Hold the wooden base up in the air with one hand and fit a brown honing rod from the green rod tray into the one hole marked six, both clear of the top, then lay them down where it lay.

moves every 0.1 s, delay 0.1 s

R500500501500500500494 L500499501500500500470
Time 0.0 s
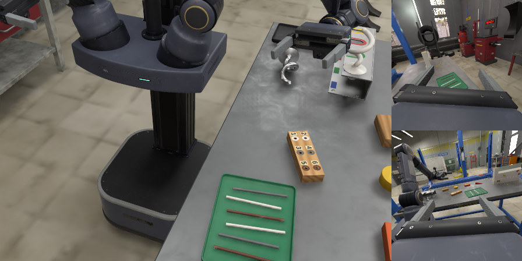C542 R418603465592507461461510409110e379545543 L555609426434507425428523565110e548550501

R503501499 L502500497501499500500
R508502497500501500487 L505503491502496500460
R517506491499501500500 L512507480503492501460
R526510485499501500494 L519511468505488502460
R534513480499502500500 L525515458508484503464
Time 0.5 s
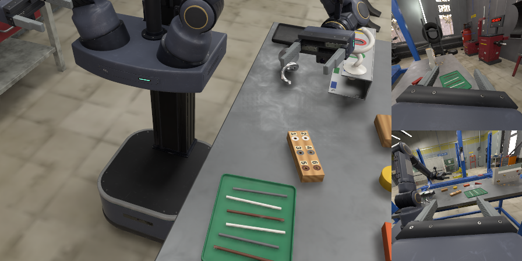C542 R425605461591507460460509409091e379546539 L560612417442510419421519559072e550552500

R537514479499503500493 L527517454509482503500
R538515478498503500500 L528518453510480504500
R538515478498503500494 L529519453510478505500
R539515478498503500500 L528520454511477507500
R539514478498503500493 L525521456511477508500
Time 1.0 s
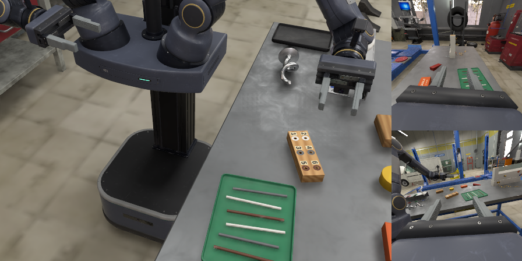C542 R444613449590506456456507411078e380549523 L574622393471522407405504530050e555557493

R539515478 L522522458512477509500
R537514478499503500494 L519522462512477509500
R537514478499503499500 L515522465512476510500
R538514478498503499493e522514465 L510523469512476510500
R539515478498503500500 L504523472512476510500
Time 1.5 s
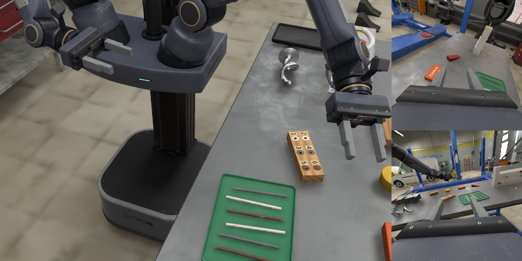C542 R465621437588504452452506412058e388556504 L583634372504540408402485489050e557562483

R538514478498503500494 L499524477512476511500
R536513479498503500500 L492524483513478511500
R533513480 L486521487512480510500
R534513480499503500494 L481518490512480509500
R536513479498503500500 L475516493512478509500
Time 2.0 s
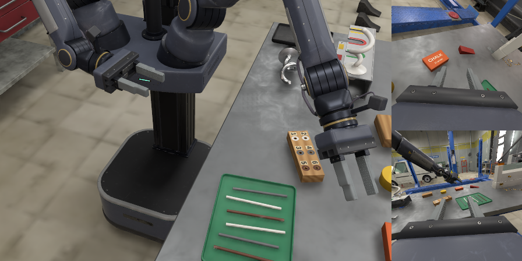C542 R484629425586503448448503414046e400565490 L578646362527561425418474449050e542563465

R538514478498503500493 L468514497513477509500e455503471
R538514478498503500500 L462511502513478509500
R539514478499503500494 L458508506514478508500
R538513478499503499500 L452505510514479507500
R537513477498503499497 L447503513514480506500
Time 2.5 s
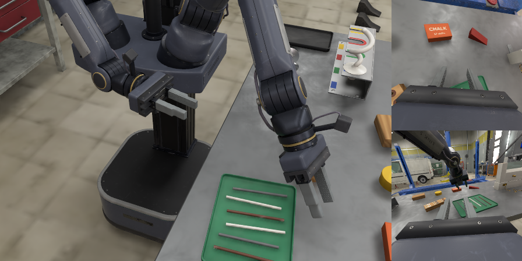C542 R502636414584502445445502416033e412574481 L561652363539579453445479419050e526564457

R535513479498503500500e534525489 L447501517513483505500e479505491
R531511482e530522493 L447501519512484504500e483506492
R523507487499502500500 L449500520512486503500e481506492
R511503492 L456500518510489503500e483506492
R504500497 L467499514507492502500e492506494
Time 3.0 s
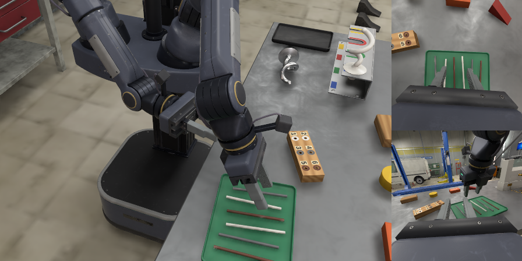C542 R518642404581500442442500419030e428587475 L532653372542590485473496404050e511566452

L481500509505495501500e500506495
L492500505
hold
hold
hold
hold
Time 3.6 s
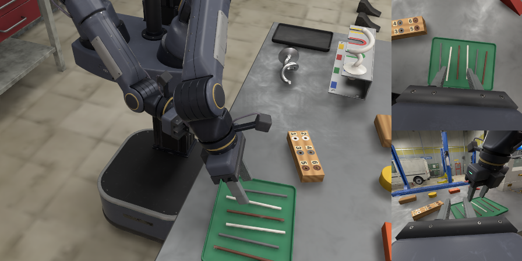C542 R518642404581500442442500419030e428587475 L528654374541591491478500403050e511567451

hold
hold
R499498502 L499498502
hold
R499498502 L499497502
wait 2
L503502500500499500468
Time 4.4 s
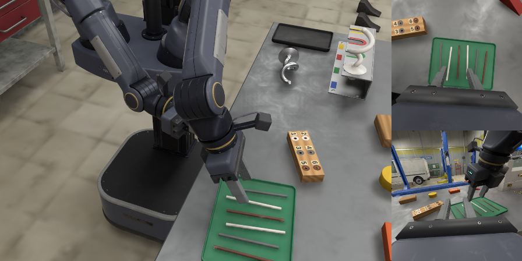C542 R518642404581500442442500419030e428587476 L528653375541591491478500403050e512567451

L508505499
L516511497
L521515495
L525519494499499500500
L525519494
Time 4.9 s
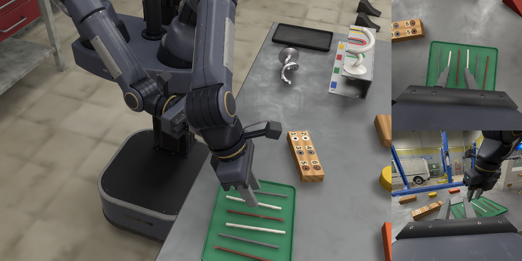C542 R518642404581500442442500419030e428587476 L535658372541591492479501402020e515572448

L521520496
L515517497
L509514499500500500500
L505510500
L501506501e505507497
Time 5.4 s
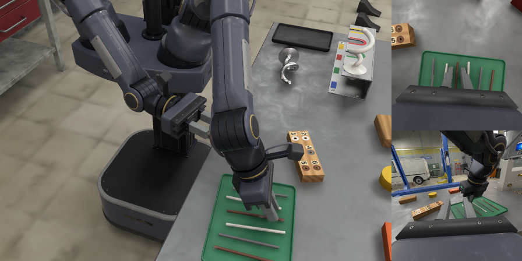C542 R518642404581500442442500419030e428587476 L544668370541591492479500402018e518578444

L499502501e506505499
hold
hold
hold
L500499501500500500482
hold
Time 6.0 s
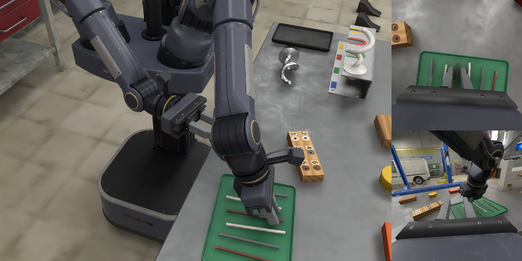C542 R518642404581500442442500419030e428587476 L544669370541591491479500402018e520578444

hold
hold
hold
hold
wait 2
L499493501
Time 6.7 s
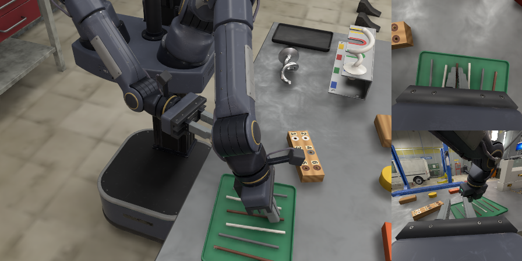C542 R518642404581500442442500419030e428587476 L544670370541591492479500402005e520579444

L499486502
R502498500 L500475502500501500500
R505498498 L502468504500503500500
R510498494 L506461509500509500500
R514499492 L510460515500516500500
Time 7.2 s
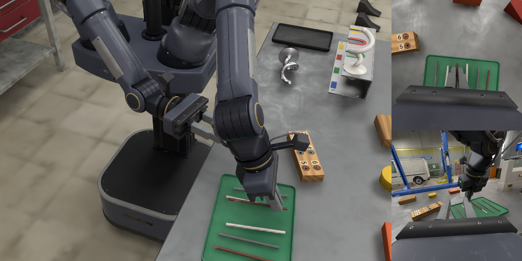C542 R519642403581500442442500419030e429587476 L544659371541591490476500403005e521574447

R516498491 L514460520500522500500
R516498491 L515464521500524500500
R512498492 L512472518500519500500
R507499495 L507482512500512500500
R502499498 L502491505500506500500
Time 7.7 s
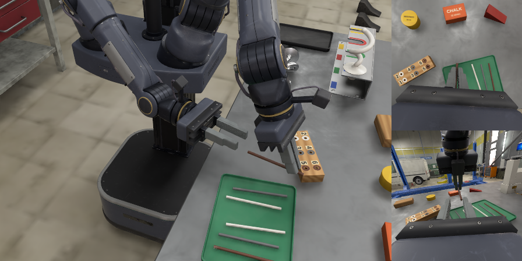C542 R527641397581500442442500419030e434593475 L551641379535591476443500418005e530558466

hold
hold
R501496501501500502488
R504494499503500505500 L500499502
R507489497506500509500
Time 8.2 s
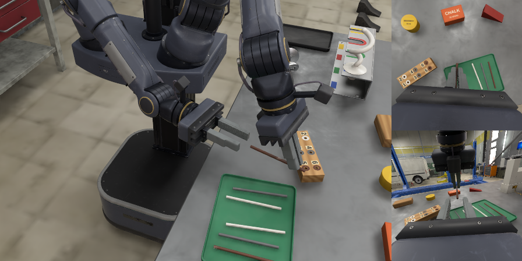C542 R528640397581504442442500419030e435592475 L552641380534591475442500419005e530557467

R509487496509500512500
R510487496508500512500
R510492495506500509500
R509495495505500507500e504506498
R509497492504501505500
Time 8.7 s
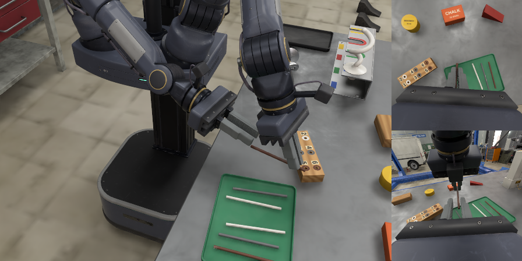C542 R533636394579524444442500419018e435588477 L552641380534591475442500419005e530557467

R515500489502501504500
R517505489
R513503494
R506501497
R501499500
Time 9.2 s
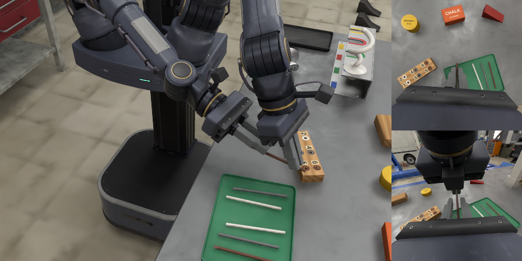C542 R540637388578529444441500419018e448594479 L552641380534591476442500419005e530557467

hold
hold
R499499502500500500482
hold
hold
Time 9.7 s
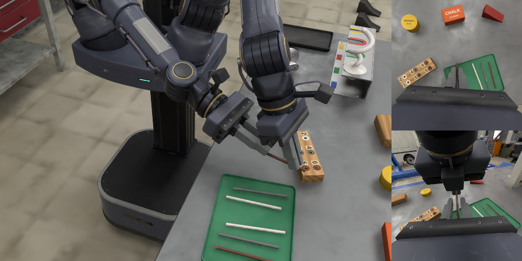C542 R540637388577529444441500419018e448594479 L552641380534591476442500419005e530557467

hold
hold
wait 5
R499499503
hold
hold
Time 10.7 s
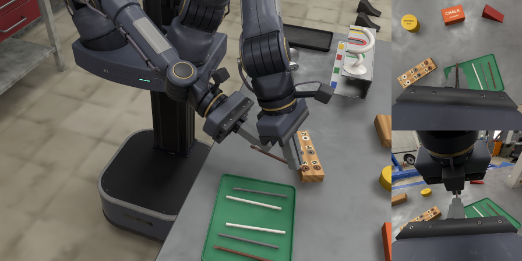C542 R540637388578529444441500419000e448594479 L552641380534591476442500419005e530557467

hold
R499499502500500500522
hold
R499499502
hold
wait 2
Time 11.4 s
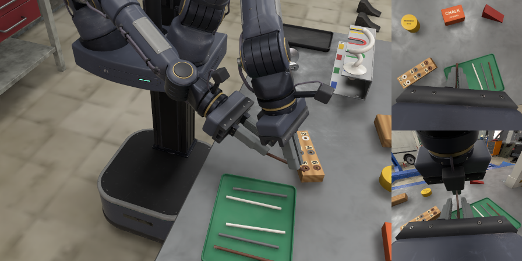C542 R540637388577529444441500419022e448594479 L552641380534591476442500419005e530557467

R499500502499500499500
R499501502498500497500
R498503502497499495500
R498503502495499493500
R498503503494500492500e481521486
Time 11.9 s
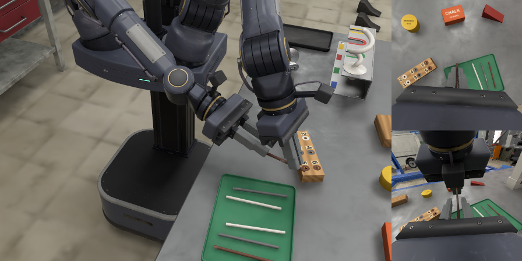C542 R540638389580522444442500418022e441599475 L552641380534591475442500419005e530557467

R498504503494500491500
R498504503492500489500
R498504502492500490500
R497503502494500492500
R498500502496500495500
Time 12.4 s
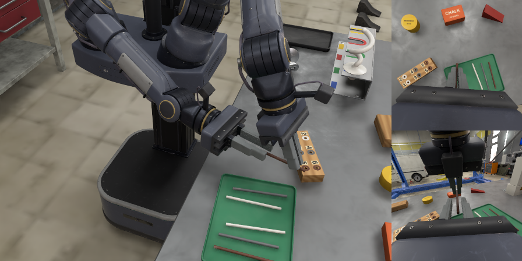C542 R539641389581502442442500419022e438608471 L552641380534591476442500419005e531557467

hold
hold
hold
R499499502500500500478
hold
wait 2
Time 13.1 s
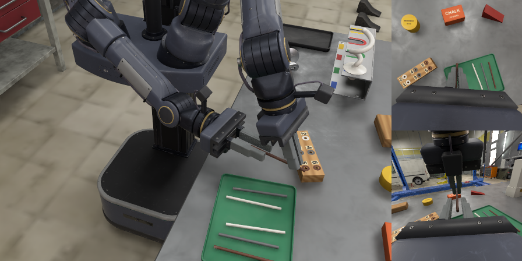C542 R539641389581500442442500419016e438609471 L552641380534591476442500419005e530557467

hold
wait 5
R501498502
hold
hold
hold
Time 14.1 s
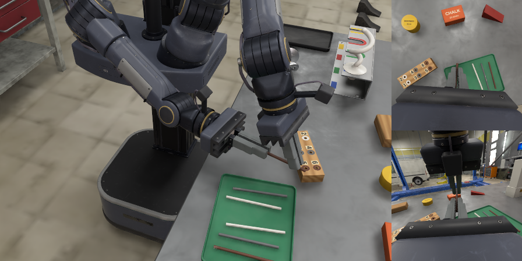C542 R539641389581500442442500419005e438609471 L552641380535591476442500419005e531557467

L498499501500500500512
hold
hold
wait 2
L500499502
R496499503 L501497501500500500529
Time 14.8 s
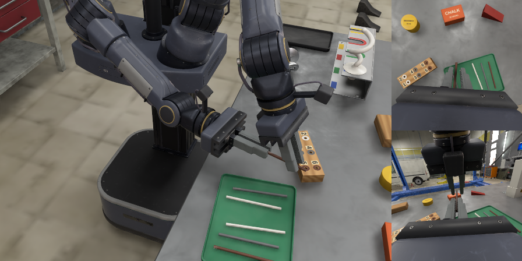C542 R539641389581500442442500419005e438609471 L552641380534591476442500419017e530557467

R492499507 L504493499
R485498512499500501500 L509488498498501498540
R478497519499500504500 L515485497497501495536
R477493524499500509500 L523484500494502489525
R482489527499500516500 L527486504491504483500
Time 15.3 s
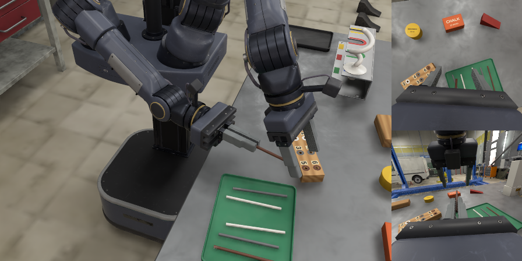C542 R531640396581504441442496419005e429599471 L558636378541587471441501420085e531556468

R487486528498499523500 L528489509489507480500
R490483529498498528500 L527491512489511479500
R491482528498497529500 L524493515490514481500
R491483527499497527500 L518496517492517484500
R491483526499496525500 L513499520495519487500
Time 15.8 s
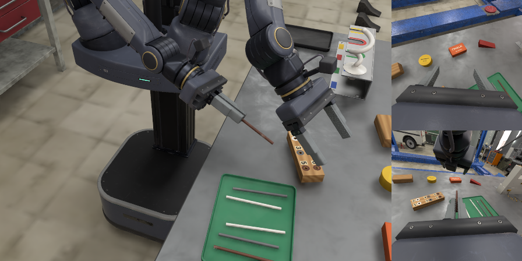C542 R526632410573538444453469417005e430571486 L571632384557563447427509432085e529549478

R491483527500495524500 L507505524499521491500
R490482527500494525500e490483513 L504510529503523495500
R490481529501492525500e491488510 L499516533507523500500
R491480530503490525500e494491508 L495520537510522504500
R489479531504489525500e498493506 L491523542513520508500
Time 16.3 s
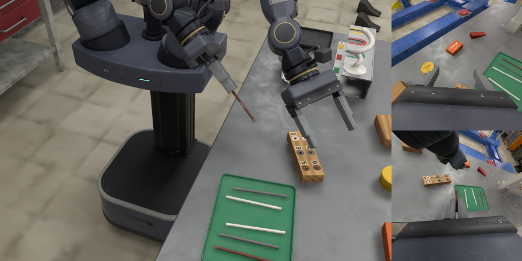C542 R521623423556568453480455413005e426562493 L573639399536564432407516466085e535546492

R489478533504487525500 L490524545515518510500
R489478533505486524500 L489523545516516512500
R490479531506486522500 L488521542516513513500
R492484525506488517500 L490516534513509511500
R495490517504492510500 L493510522509505507500
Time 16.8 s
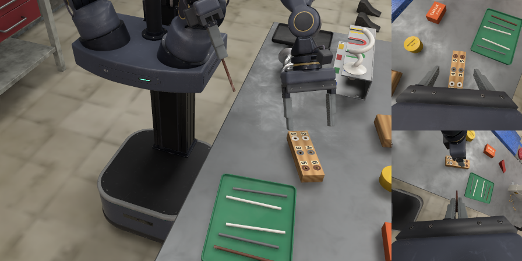C542 R517613439534589470518463409005e429560496 L568650420505584447400502494085e536545498

R497495509502496505500 L497505511
L499501504502501501500
hold
hold
R499499501500500500500
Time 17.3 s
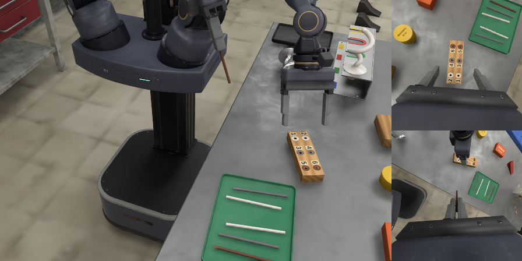C542 R516612440531591473523466409005e430560496 L567652423502587450400500496085e536545498

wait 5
R499500500
hold
hold
hold
L499504500499500500488
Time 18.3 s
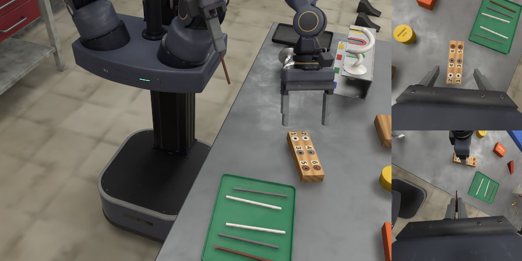C542 R516612440531591473523466409005e430560496 L567652423502587450400500496085e536545498

L500512498500500500479
L502524495
L503532492500500500477
L502533493e521518478
L501526495e519516485
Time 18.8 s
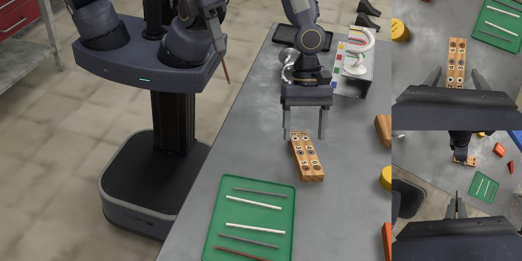C542 R516612440531591473523466409005e430561496 L568664419501587451400499496062e542550488

L501518497
L500508498
L499503499
L499500501
hold
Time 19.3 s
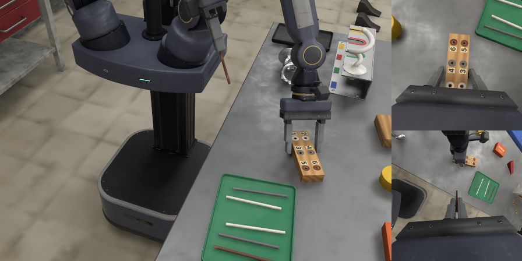C542 R516612440531591473523466409005e430561496 L568670418502587450400500496062e546554485

L500498501500500500460
L499499501500500500460
L499499501500500500460
L499499501500499500460
L500499501500500500490
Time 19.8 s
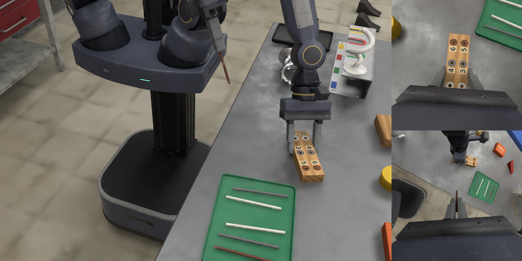C542 R516612440531591473523466409005e430561496 L568670418502587450400500496050e546554485

L500499501500500500490
L500499502500500500490
hold
hold
L499499501
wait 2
L499493501
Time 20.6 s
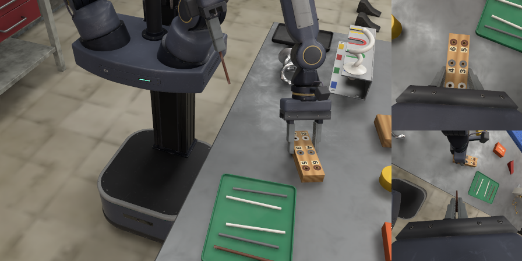C542 R516612440531591473523466409005e430561496 L568670418502587450400500496050e546554485

L499486501
L499475502499501499500
L499467504499503499500
L497467509499510497500
L495473513499517494500
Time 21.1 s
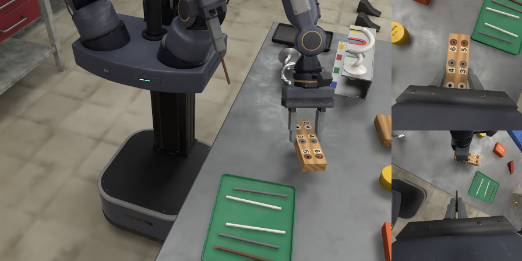C542 R516612440531591473523466409005e430561496 L568658419500586450400502502050e539548492

L492480519497524491500
L491485522496528489500
L490487523494530487500
R500499502 L491488523493530485500
R504500503 L491488522492528484500
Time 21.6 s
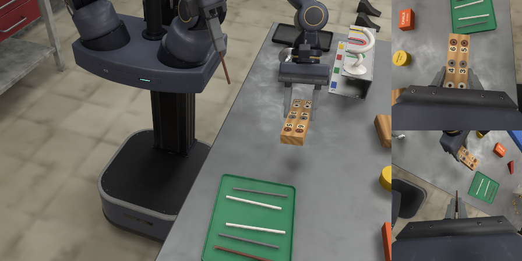C542 R516612440531591473523466409005e430561496 L564651429493583445412521542050e536544501

R509500504 L492488523491528483500
R518501506 L492488522490527482500
R526502508 L493488521490526481500
R531503510 L493489520491524480500
R531504510 L493490518491522481500
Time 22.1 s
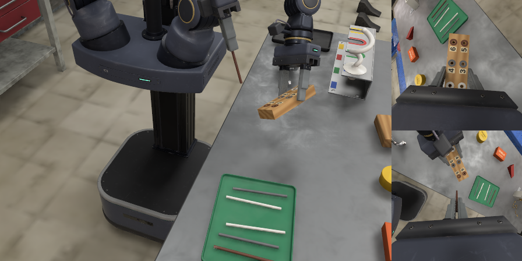C542 R526613443530592474523466409005e440564496 L560645441491575435457556571050e528540513

R525505508 L495492513493516485500
R519507505 L497495509496510490500
R510506501 L498497505498505495500
R504505500
L499499501500500500500
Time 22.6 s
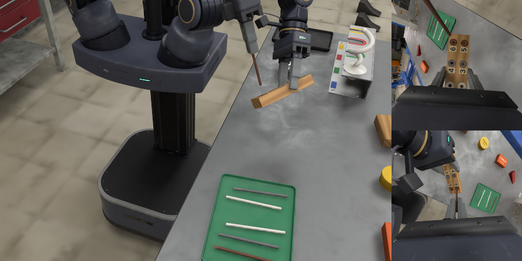C542 R535616444530591473523466409005e447568496 L559643444491572431478566572050e525540516

L499499501
hold
hold
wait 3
R502503501500500501500
R505506500500501501500
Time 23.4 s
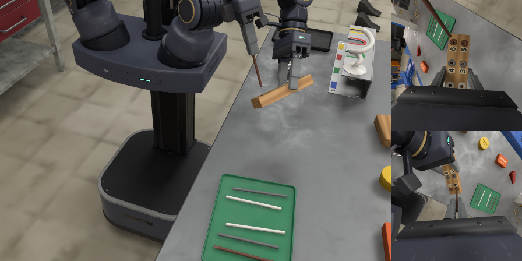C542 R536617444530592473523466409005e448569496 L559643444491572431478566572050e525540516

R505509499
R503508499
R501507499
R501504500
R501503500
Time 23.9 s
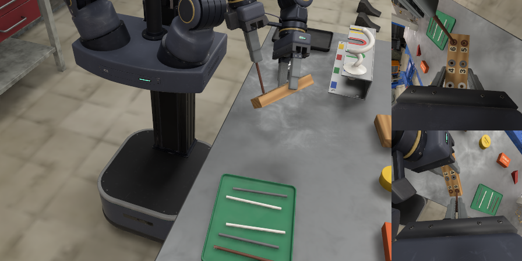C542 R538621443529592473522466409005e451572495 L559643444491572431478566572050e525540516

R501502500
R500501500
R499500499
R500500499
hold
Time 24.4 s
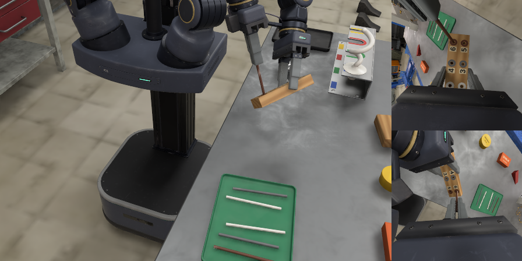C542 R538622442529592474522467408005e451573495 L559643444492572431478566572050e525540516

R501500501
R501500502
R501501502
R500501501
R499501501
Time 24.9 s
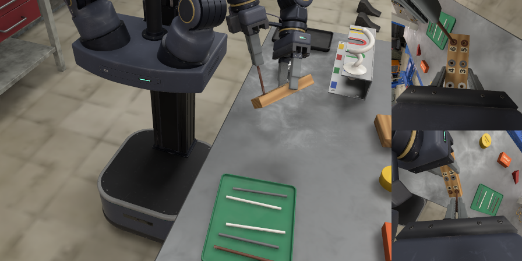C542 R538623442529592473522466409005e452573495 L559643444492572431478566572050e525540516

hold
hold
hold
R500501501
R500503500
R501504500e504501501
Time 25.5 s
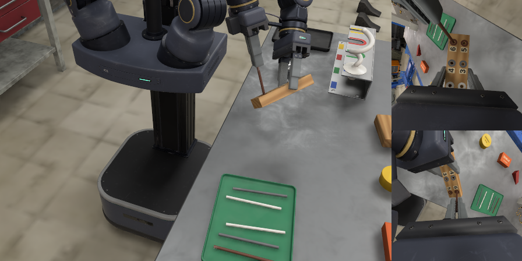C542 R538624442529592473522466409005e452573494 L559643444491572431478566572050e525540516

R501504500
R501504500
R501504500
R501502500
R500501500
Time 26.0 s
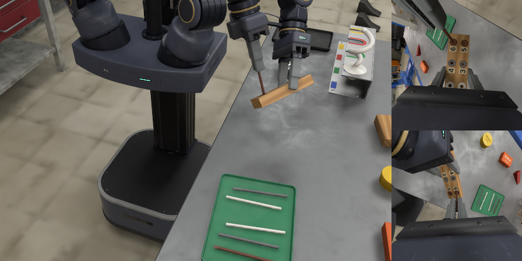C542 R539626441529592473522466409005e453574494 L559643444491572431478566572050e525540516

R500501501
hold
hold
R500500501500500500515
hold
hold
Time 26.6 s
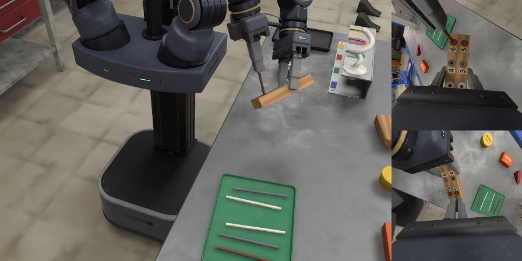C542 R539626441529592473522466408006e453574494 L559643444492572432478566572050e525540516

R499499501
R498498501500500499506
R497493503
R495487505500500500508
R491476508
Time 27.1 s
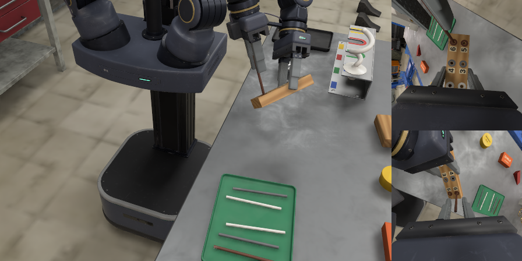C542 R539624442530592473522466408034e452573495 L559643444491572431478566572050e525540516

R485469511499499500500
R475470512498499500500
R465477511498498501500
R455487509497499501500e457471509 L500500499501497503500
R449495509e452472512 L502502495503493506500
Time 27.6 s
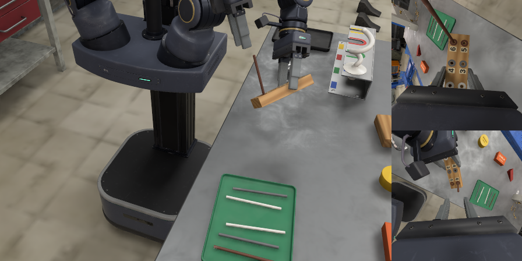C542 R527613446530591472524464410034e441563497 L559643444491572431477566572050e525540516

R447499509498501500500 L504505490506487511500
R450499507499502501500 L505508486508482515500
R463499506500503501500 L506510483509478517500
R476500505 L507510482509475518500
R489500503 L507510481508473518500
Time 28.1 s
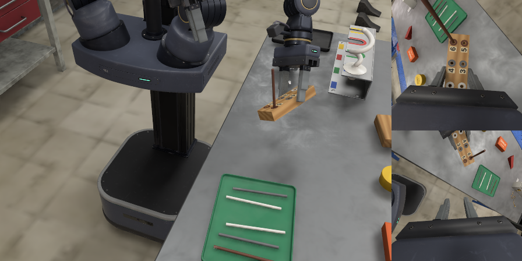C542 R503612450528591468522462410034e418551505 L562648436492580440439544566050e531541509

L507510481507472517500
L507510480507471516500
L508510480506471515500
R499499502 L508510479505470515500
L508510480503470514500
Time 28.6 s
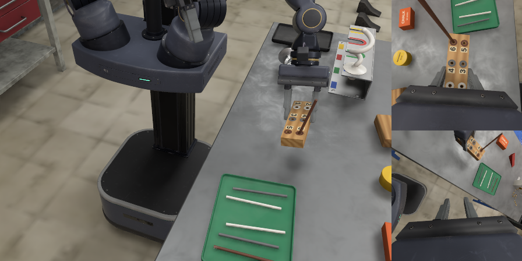C542 R503612450528591469522462410034e417551505 L565653426497585447407517533050e536544500

L506513482502473512500
L505518485501478509500
L504523492500486506500
L502526497500493503500
L500522500
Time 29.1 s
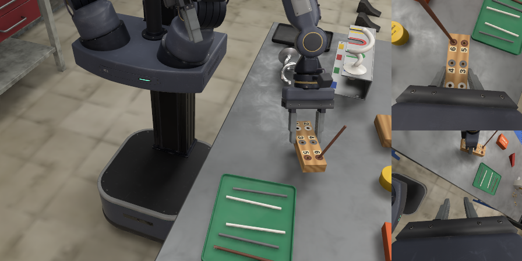C542 R503612450528591469522462410034e417551505 L568665418501587450400499496050e543551487

L499516501
L499508502
L499503502
hold
hold
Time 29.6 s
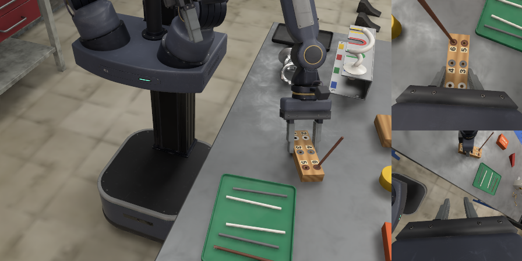C542 R502612450528591469522462410034e417551505 L568670418502587450400500496050e545553485

hold
hold
L500499501499499500512
hold
hold
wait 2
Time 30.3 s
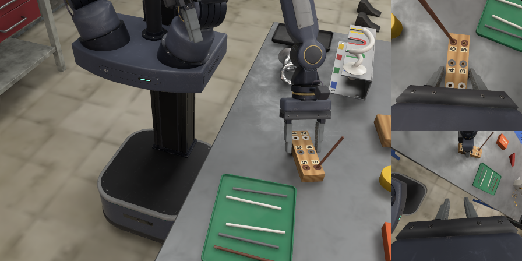C542 R503612450528591469522462410034e417551505 L568670418502587450400500495062e546554485

hold
L499496502500500500513
L499492504
L499485507500501500505
L499476511
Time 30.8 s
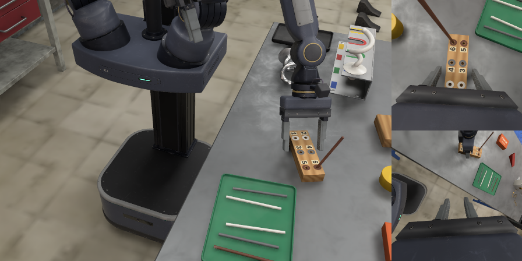C542 R503612450528591469522462410034e417551505 L568667420502587450400499496080e544552487

L499467513
L499461514
L499459513
L499459512
L499466510
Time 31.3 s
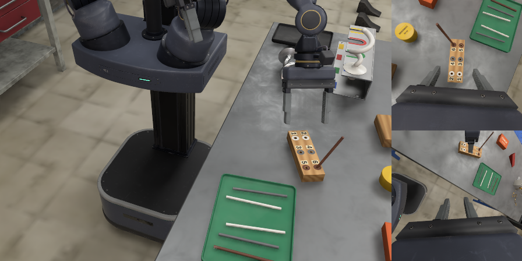C542 R502612450528591469522462410034e417551505 L568648426501586450400499496080e535543502

L500474508
L499486505
L499494502
hold
hold
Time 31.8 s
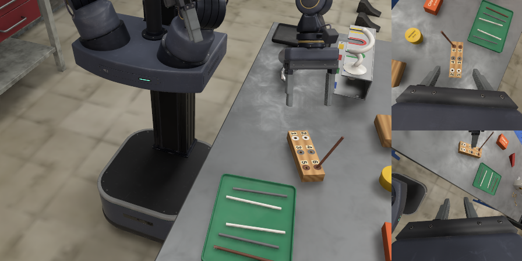C542 R503612450528591469522462410034e417551505 L568641428501587450400499496080e532542508

hold
hold
hold
hold
hold
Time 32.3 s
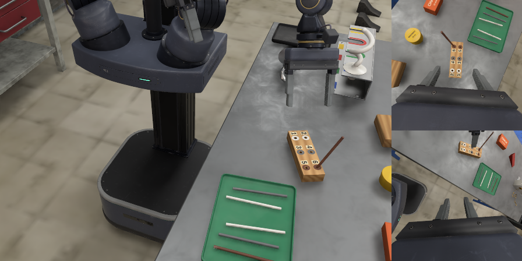C542 R503612450528591469522462410034e417551505 L568641428501587450400499496080e532542508

hold
hold
hold
hold
hold
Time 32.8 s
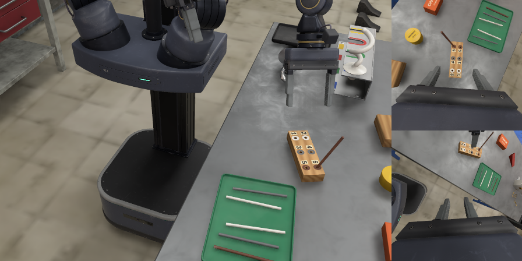C542 R502612450528591469522462410034e417551505 L568641428501587450400499496080e532542508

done
